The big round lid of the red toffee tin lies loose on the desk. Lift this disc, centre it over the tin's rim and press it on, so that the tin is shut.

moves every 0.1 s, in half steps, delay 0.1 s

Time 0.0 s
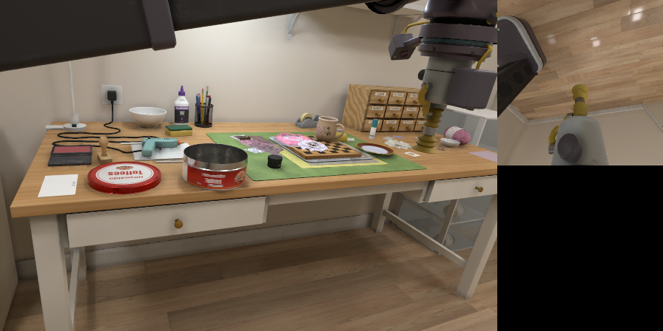C520 R549523339500600500592500538040e526481332

hold
R489504511
R470508527
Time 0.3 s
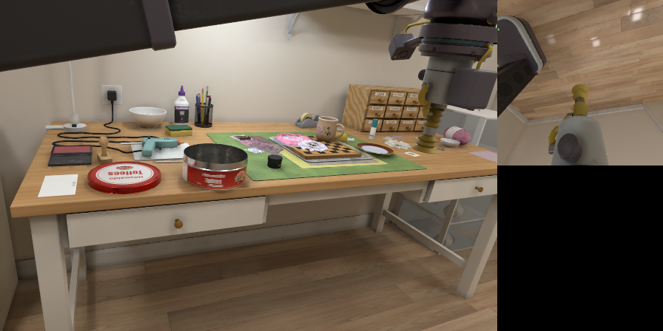C520 R549523340500600500592500538040e525481333

R446514549
R429520564
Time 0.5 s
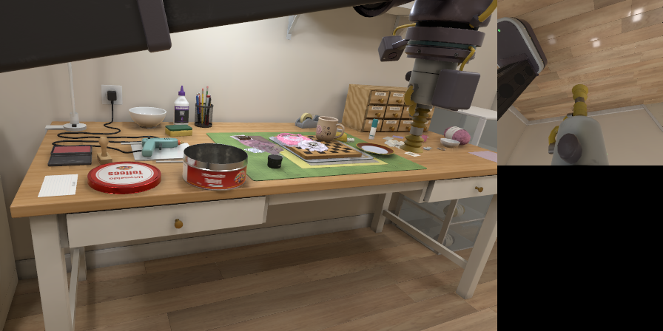C520 R545524343500600500592500538040e524481334

R418524575
R414524578
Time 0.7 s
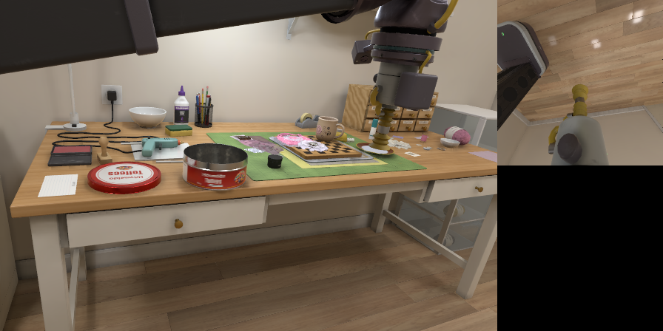C520 R536527352500600500592500538040e513484343

R414524578
R414526578
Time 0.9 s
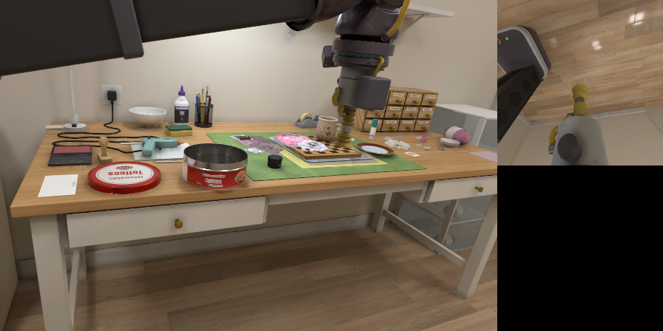C520 R527529359500600500592500538040e505486349

R415526580
R415524580
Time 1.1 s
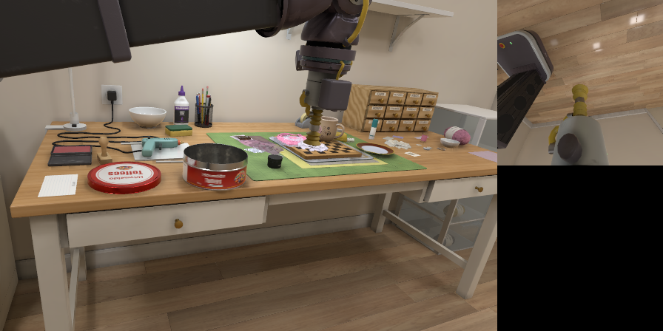C520 R519532367500600500592500538040e497489356

R414524578
R416524578
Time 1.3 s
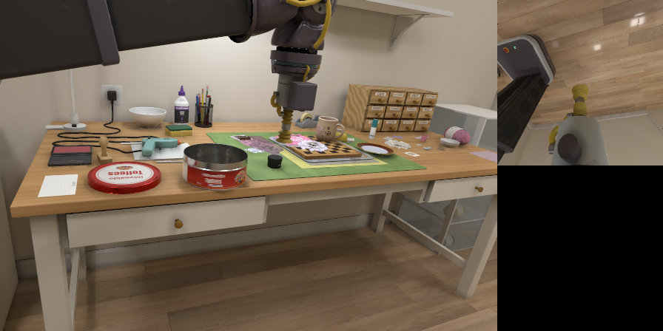C520 R510534375500600500592500538040e490491362

R416524578
R416524578
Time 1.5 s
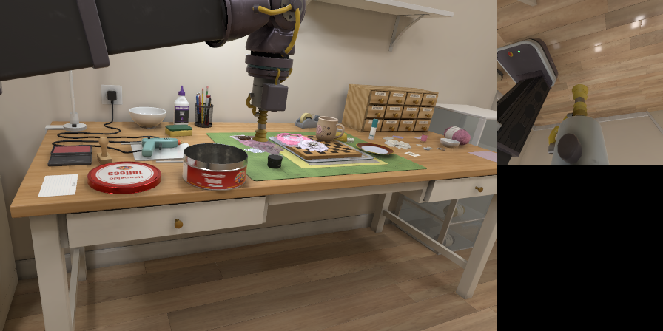C520 R502537383500600500592500538040e482493369

R414524578
R416524578
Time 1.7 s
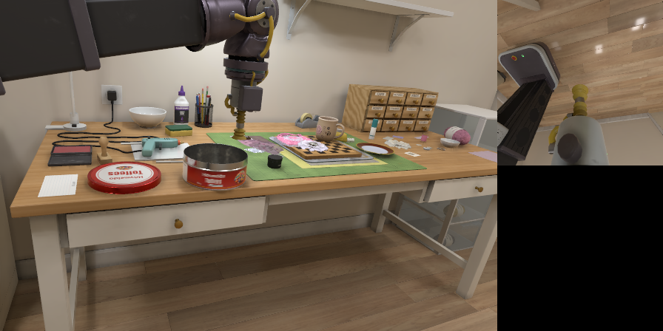C520 R494539391500600500592500538040e475495375

R414526578
R416524578
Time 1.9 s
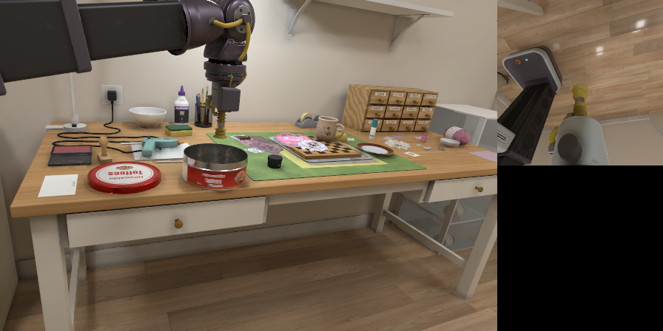C520 R485542399500600500592500538040e468498382

R414524578
R416524578
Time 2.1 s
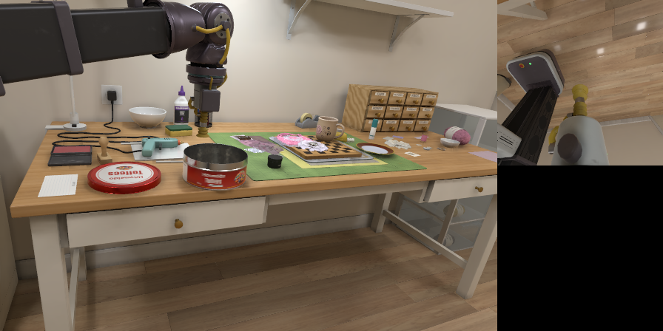C520 R477544407500600500592500538040e461500388

R414526578
R414524578
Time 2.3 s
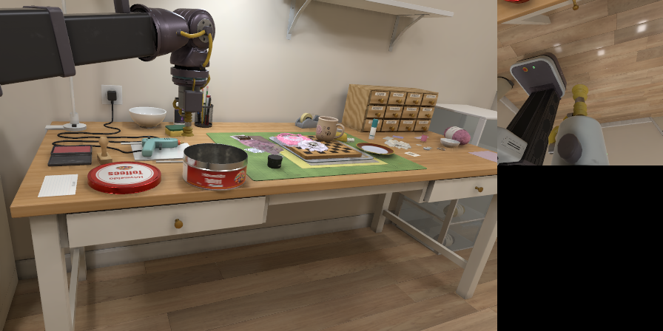C520 R468547415500600500592500538040e453502395

R416524578
R414524578
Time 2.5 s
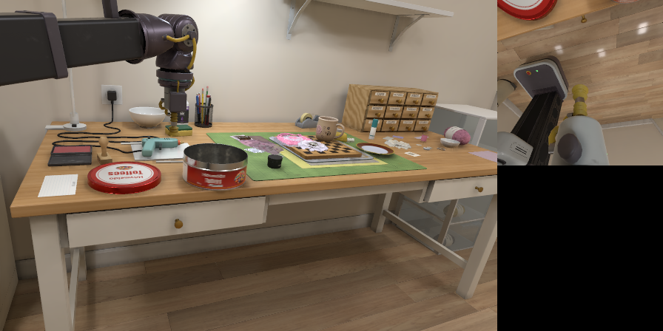C520 R460549422500600500592500538040e446504402

R414526578
R416524578
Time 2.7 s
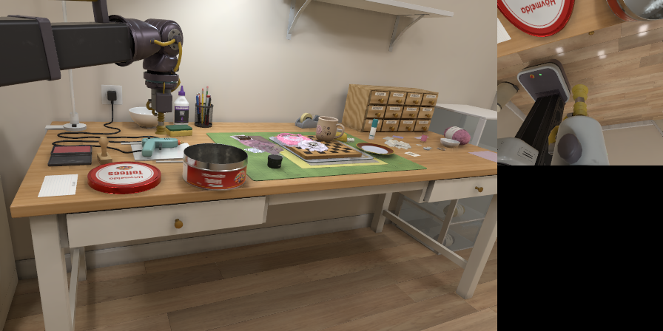C520 R451552430500600500592500538040e439506409

R416524578
R416524578
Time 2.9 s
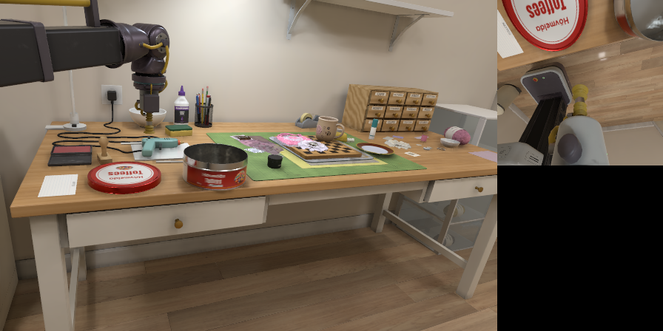C520 R443554438500600500592500538040e432508416

R424522569
R435518560
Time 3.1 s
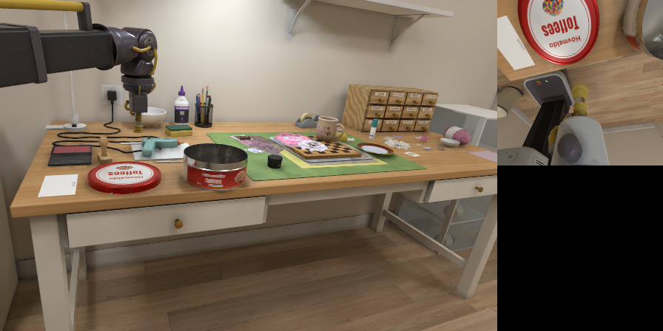C520 R435556445500600500592500538040e426510422

R454514544
R469510531
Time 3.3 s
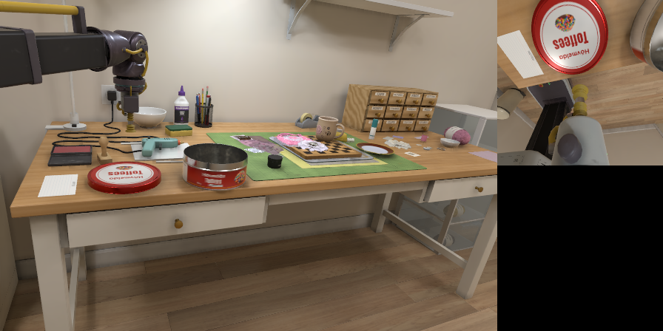C520 R430558450500600500592500538040e422511427

R481506516
hold
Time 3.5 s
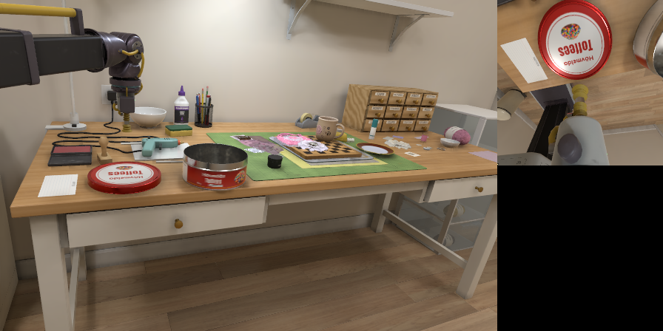C520 R428559452500600500592500538040e420512429

R498500500
hold
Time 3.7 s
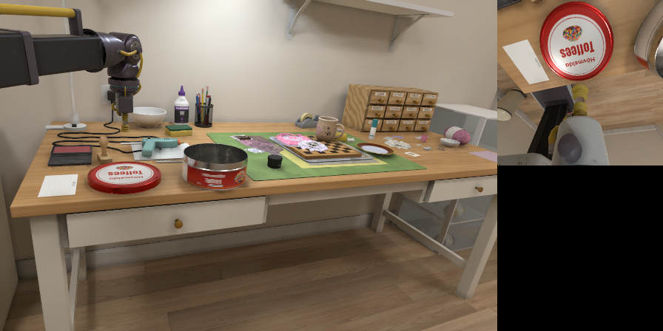C520 R428559452500600500592500538040e420512429

hold
R497520508500500500460
R493544517
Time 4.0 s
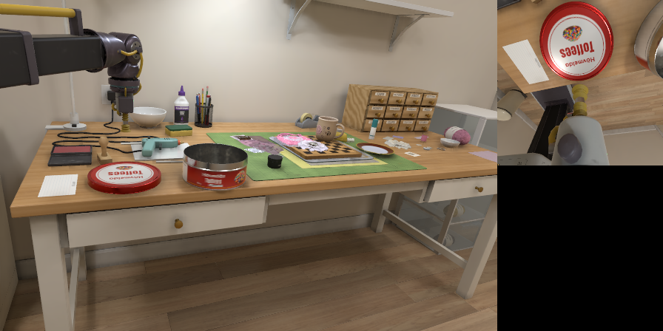C520 R428559452500600500592500538040e420513429

R488574525
R488588527
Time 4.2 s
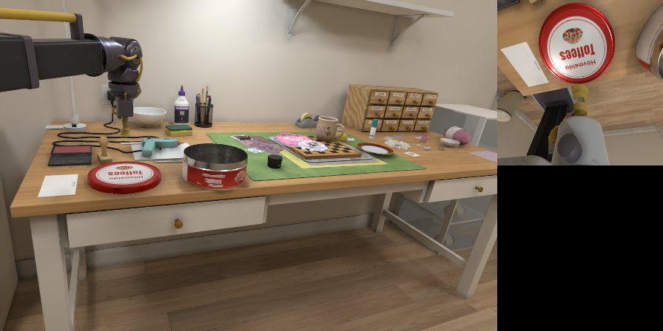C520 R427564455500600500592500538000e419519431

R490594523
R493586517
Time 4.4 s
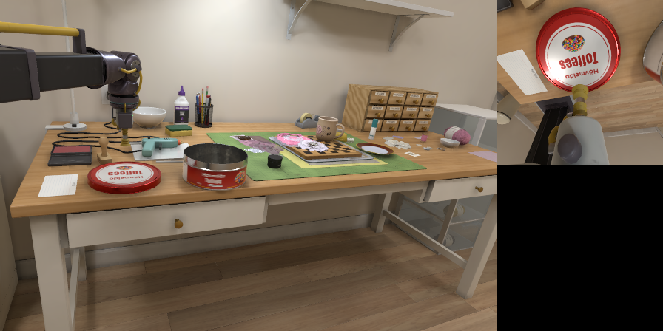C520 R426574457500600500592500538000e418527434

R495572508
R497558506
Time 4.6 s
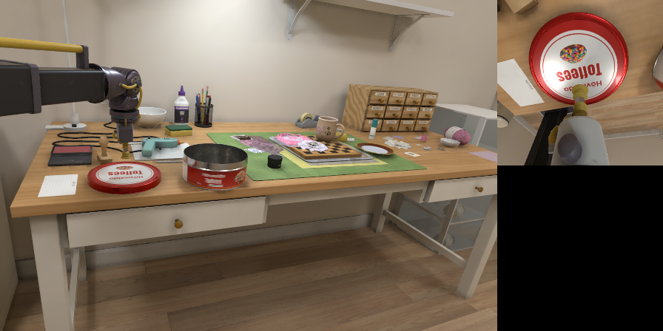C520 R425582459500600500592500538000e418534435

R498540502
R500526502
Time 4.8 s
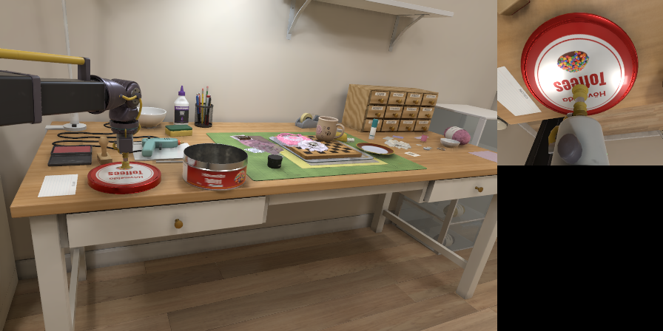C520 R425588459500600500592500538000e417538435

R500512500
hold
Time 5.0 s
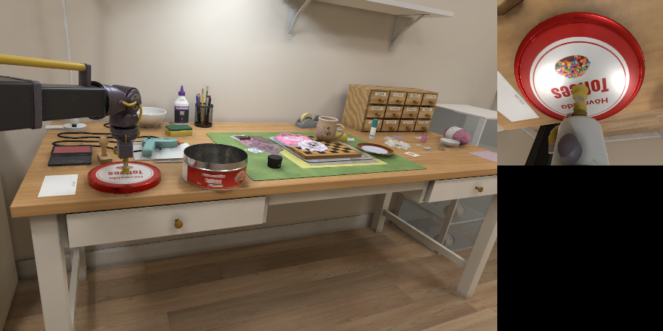C520 R425589459500600500592500538000e417538435

hold
R500478500
R502452500
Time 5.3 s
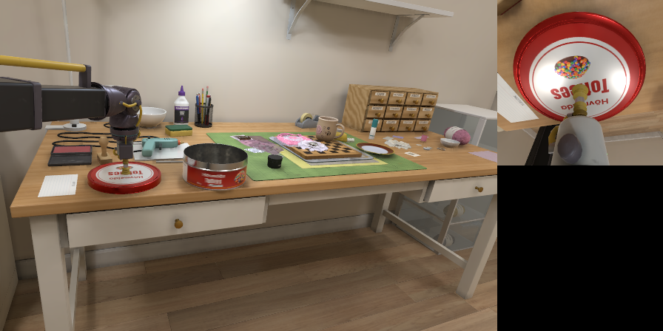C520 R425590459500600500592500538000e417538436

R504418500
R510402503
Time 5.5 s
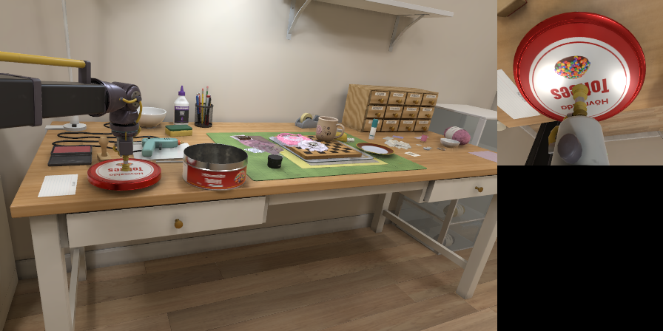C520 R425584459500600500592500538000e418531435

R525398508500502500500
R543410514500504500500
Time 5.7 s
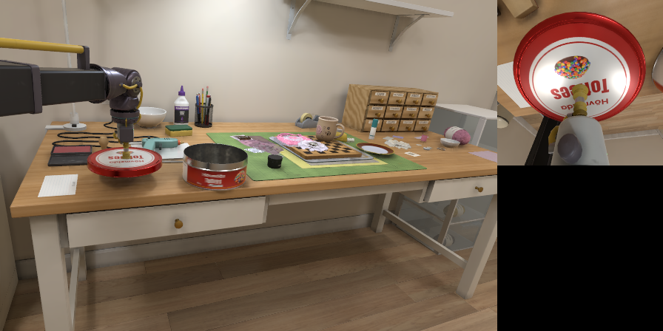C520 R426573460500600500592500538000e419522436

R572444522
R595478530500502500500
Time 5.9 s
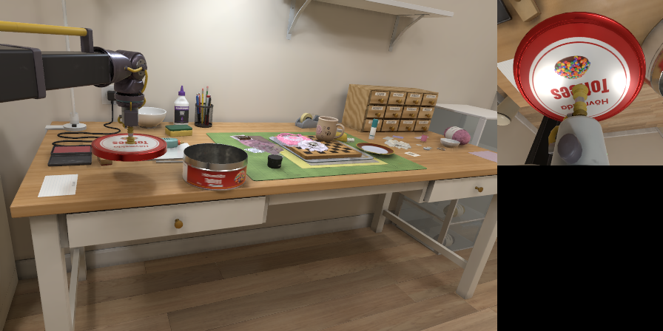C520 R431565461500600500593500537000e425516438

R605498533500502500500
R609500535500504500500
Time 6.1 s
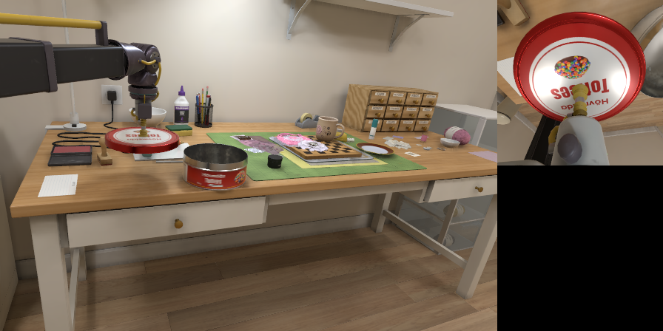C520 R441563464500600500593500536000e435516442

R607500533
R607502533500504500500
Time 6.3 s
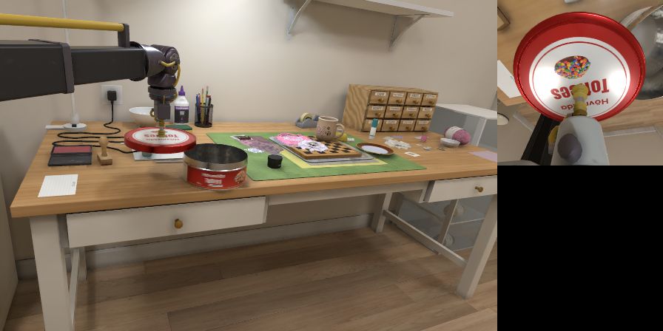C520 R452563467500600500594500535000e445516446

R599504530
R593504528500502498500
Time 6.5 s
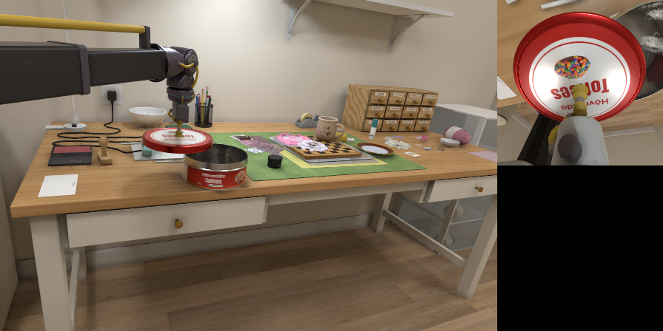C520 R463564471499600500594501534000e454516449

R580506525
R568510522
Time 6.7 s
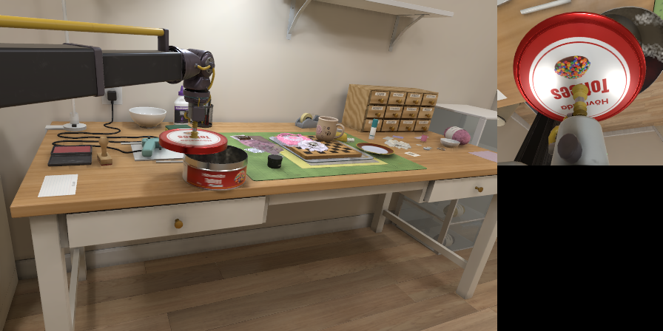C520 R472564473500600500594500533000e462517452

R554514515
R541516512
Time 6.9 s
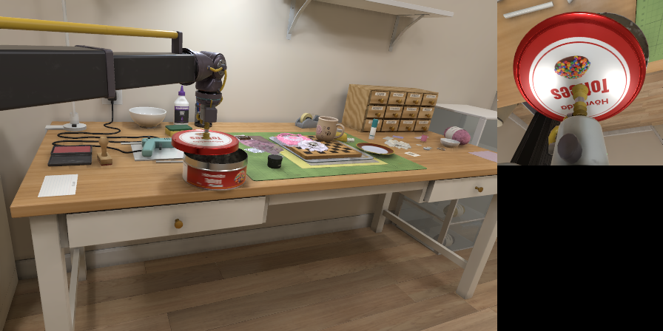C520 R478565475500600500594500534000e467518454

R525516508
R512514505
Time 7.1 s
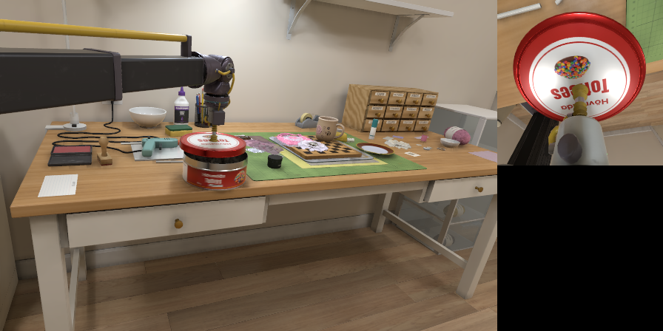C520 R482567476500600500594500533000e470519455

R506510501
R502504500
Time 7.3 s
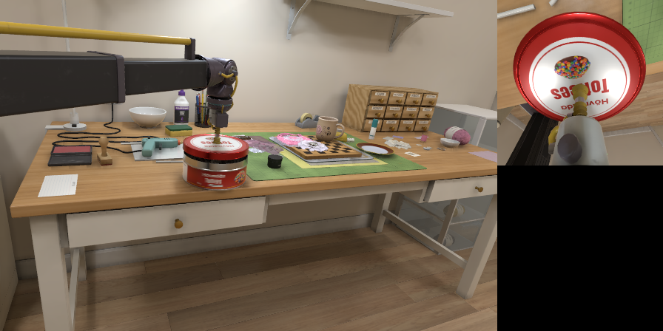C520 R483568477500600500594500533000e470520455

hold
hold
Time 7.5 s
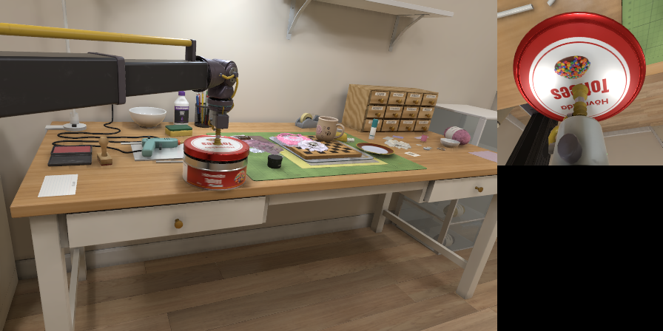C520 R483569477500600500594500533000e470520455

hold
R498504500
R498508500
R498512500
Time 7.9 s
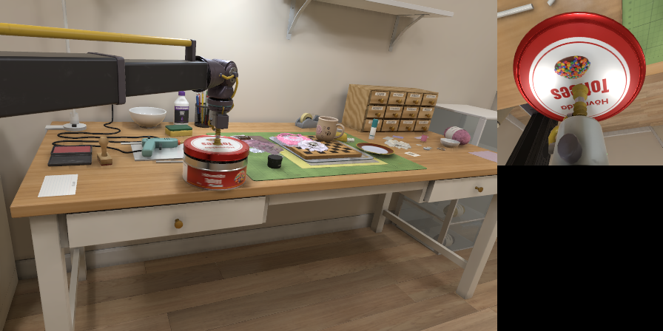C520 R483569477500600500594500533000e470521455

R500512500
R500512500
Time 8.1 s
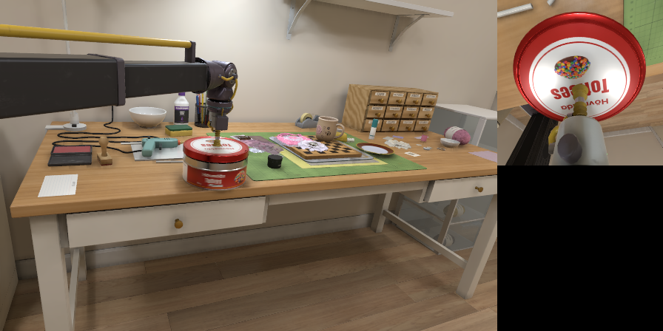C520 R483570477500600500594500533000e470522455

R500512500
R500512500
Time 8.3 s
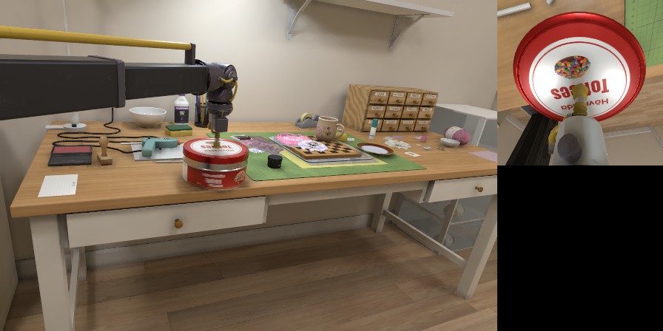C520 R483571477500600500594500533000e470523455

R500512500
R500512500
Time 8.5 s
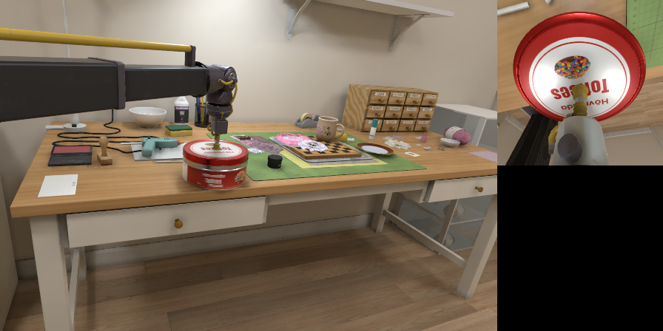C520 R483573477500600500594500533000e470524455

R500512500
R500512500
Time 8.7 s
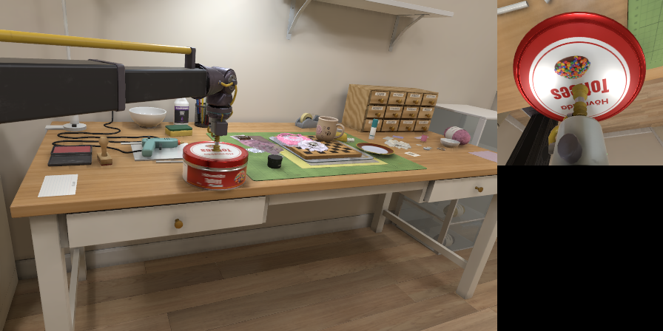C520 R483574477500600500594500533000e470525455

R500514500
R500518500
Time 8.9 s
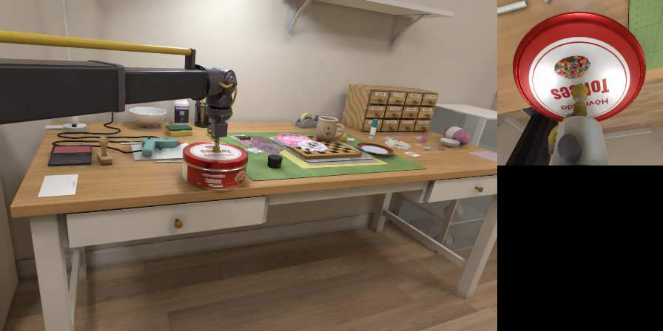C520 R483574477500600500594500533000e470526455

R500522500
R500526500
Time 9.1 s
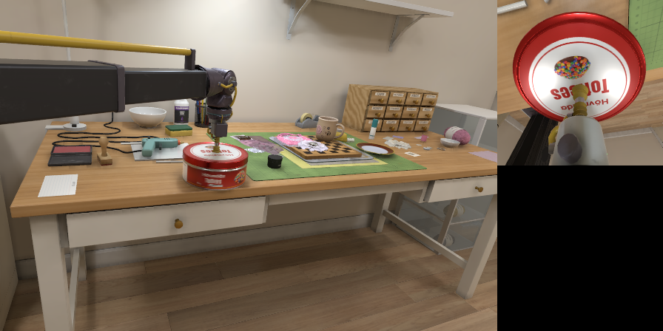C520 R483574477500600500594500533000e470526455

R500530500
R500530500
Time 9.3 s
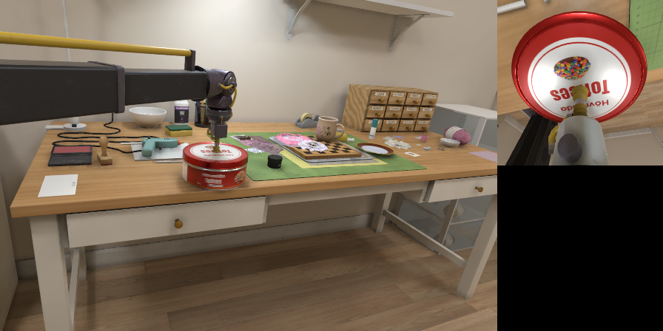C520 R483575477500600500594499533000e470527455

R500532500
R500532500
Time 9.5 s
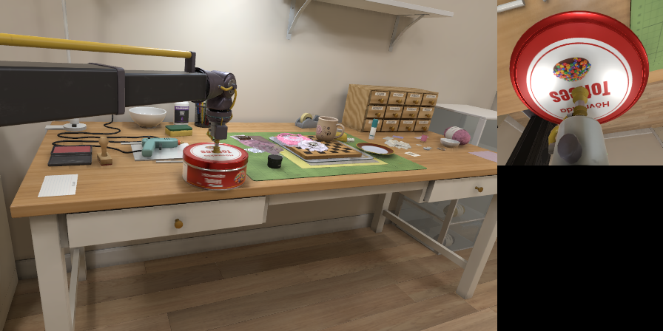C520 R483576477500600500594499533000e470528455

R500502502
hold
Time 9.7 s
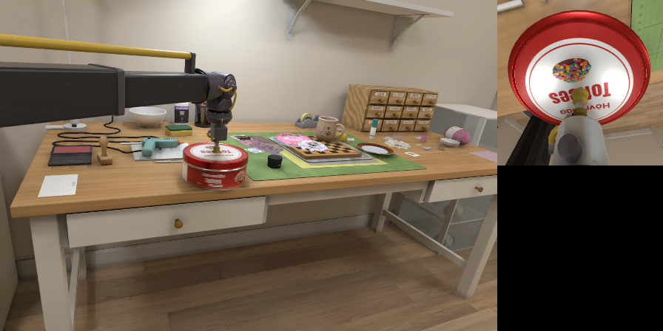C520 R483577477500600500594499533000e470528455

hold
hold
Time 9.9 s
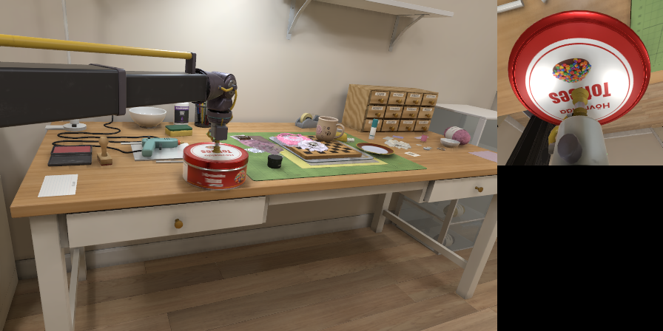C520 R483576477500600500594500533000e470528455

hold
hold
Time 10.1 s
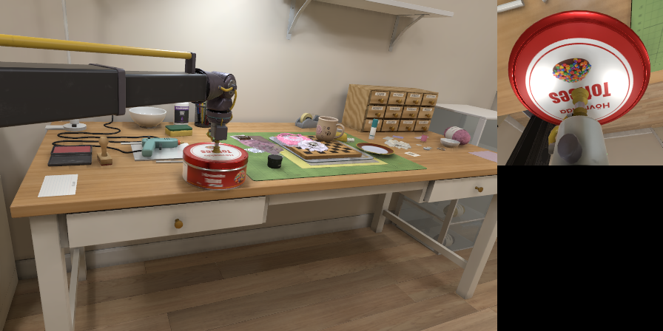C520 R483576477500600500594500533000e470527455

R500498498
R500496498
hold
R500496500
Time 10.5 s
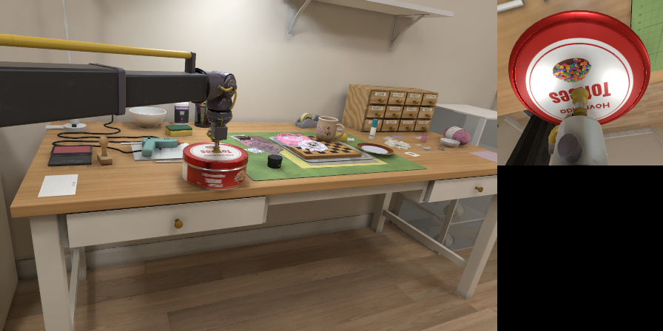C520 R483576476500600500594500533000e470527455

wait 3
R500502500
R500504500
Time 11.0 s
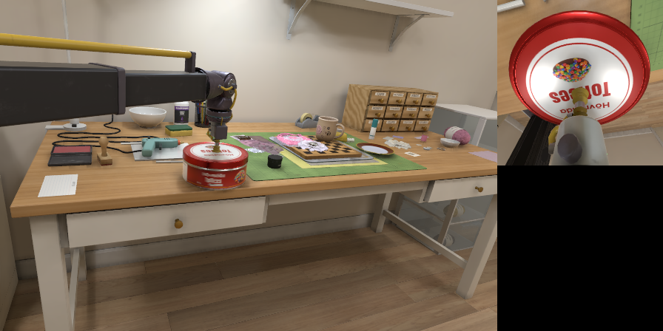C520 R483576477500600500594500533000e470527455

hold
hold
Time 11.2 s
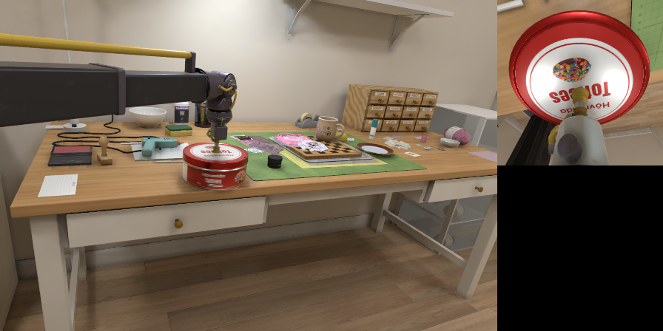C520 R483576477500600500594500533000e470527455

R500502500500500500530
hold
hold
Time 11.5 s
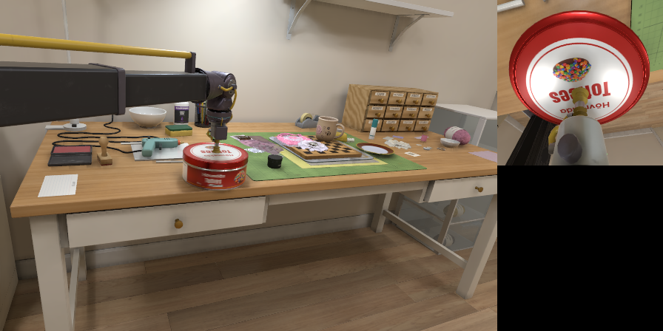C520 R483576477500600500594500533000e470527455

hold
hold
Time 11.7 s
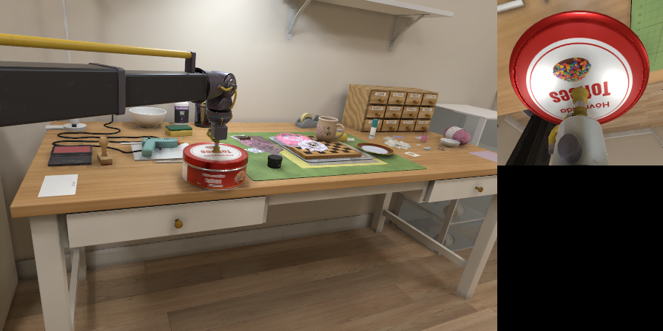C520 R483576477500600500594500533040e470527455

hold
R500492500
R500472500
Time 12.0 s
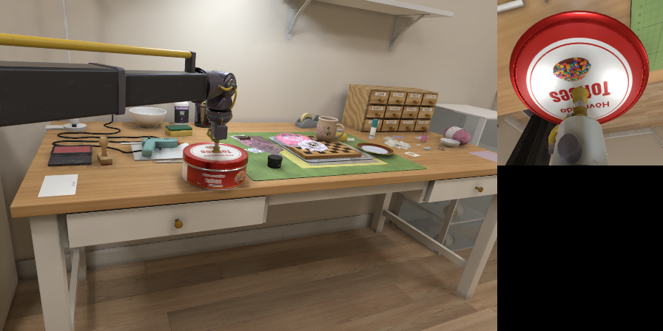C520 R483576477500600500594500533040e470527455

R500444500
R500416500
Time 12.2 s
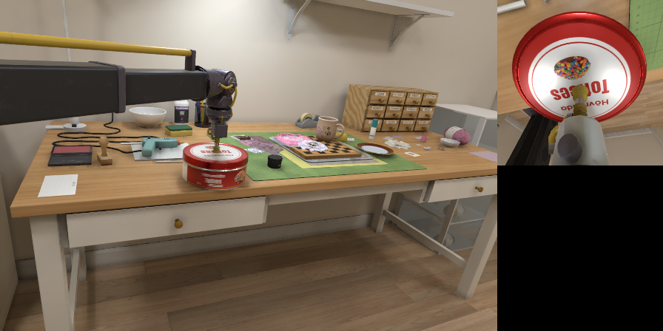C520 R483573477500600500594500533040e470522455

R500398500
R500396500
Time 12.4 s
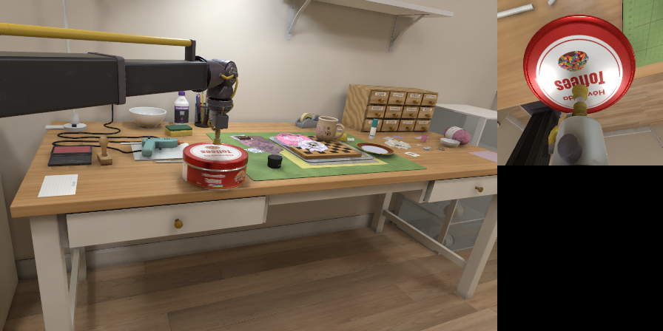C520 R483563477500600500594500533040e470513455

R500412500
R500436500
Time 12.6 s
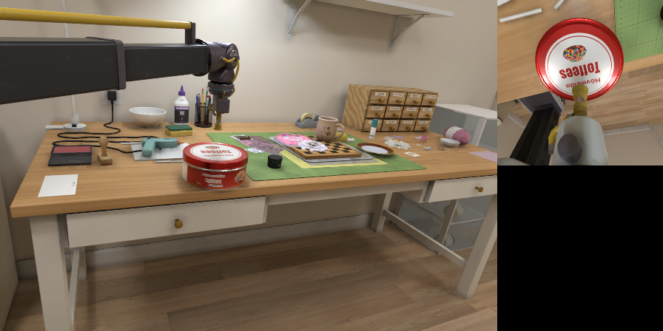C520 R483553477500600500594500533040e470505455

R500462500
hold
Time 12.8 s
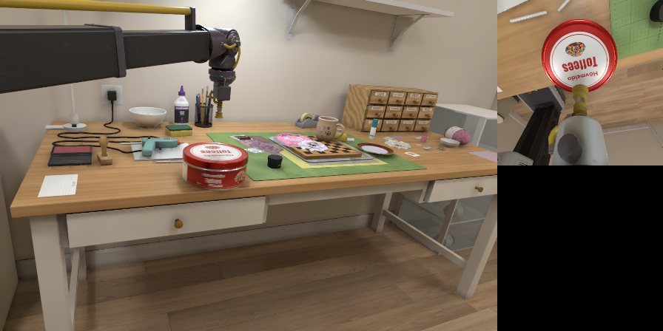C520 R483547477500600500594500533040e470501455

hold
hold
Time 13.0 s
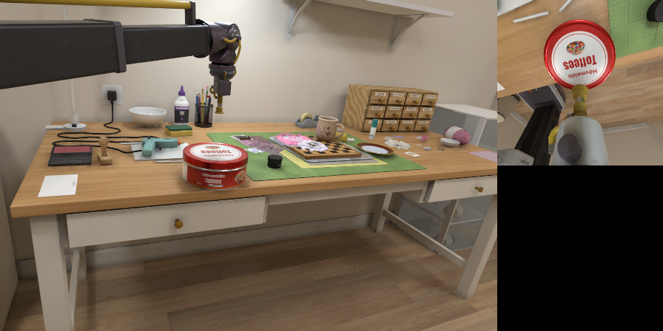C520 R483546476500600500594500533040e470501455

hold
hold
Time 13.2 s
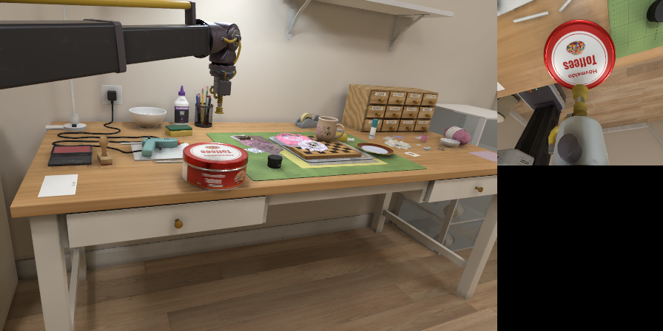C520 R483547476500600500594500533040e470501455

hold
hold
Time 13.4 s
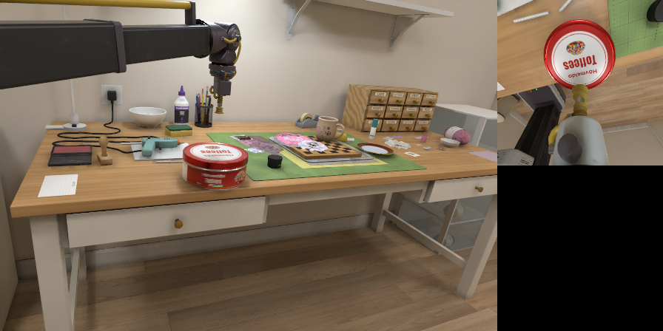C520 R483547476500600500594500533040e470501455

hold
hold
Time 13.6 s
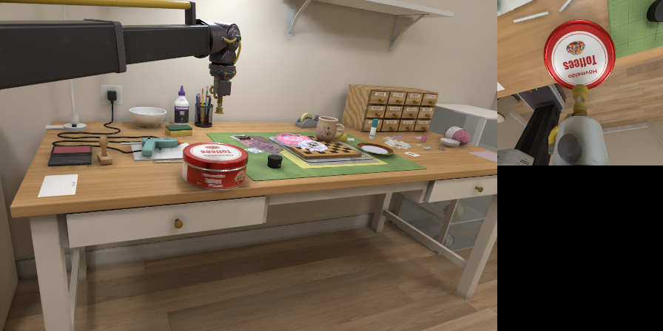C520 R483547476500600500594500533040e470501455

hold
hold
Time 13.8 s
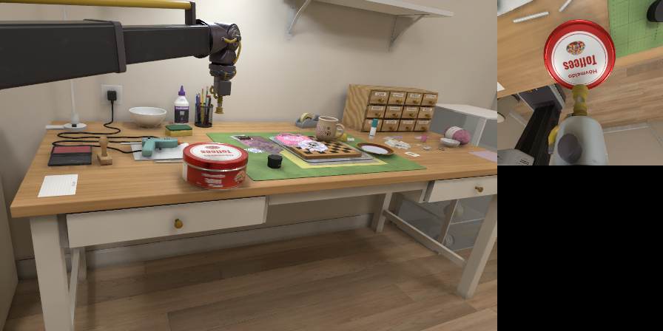C520 R483547476500600500594500533040e470501455

done
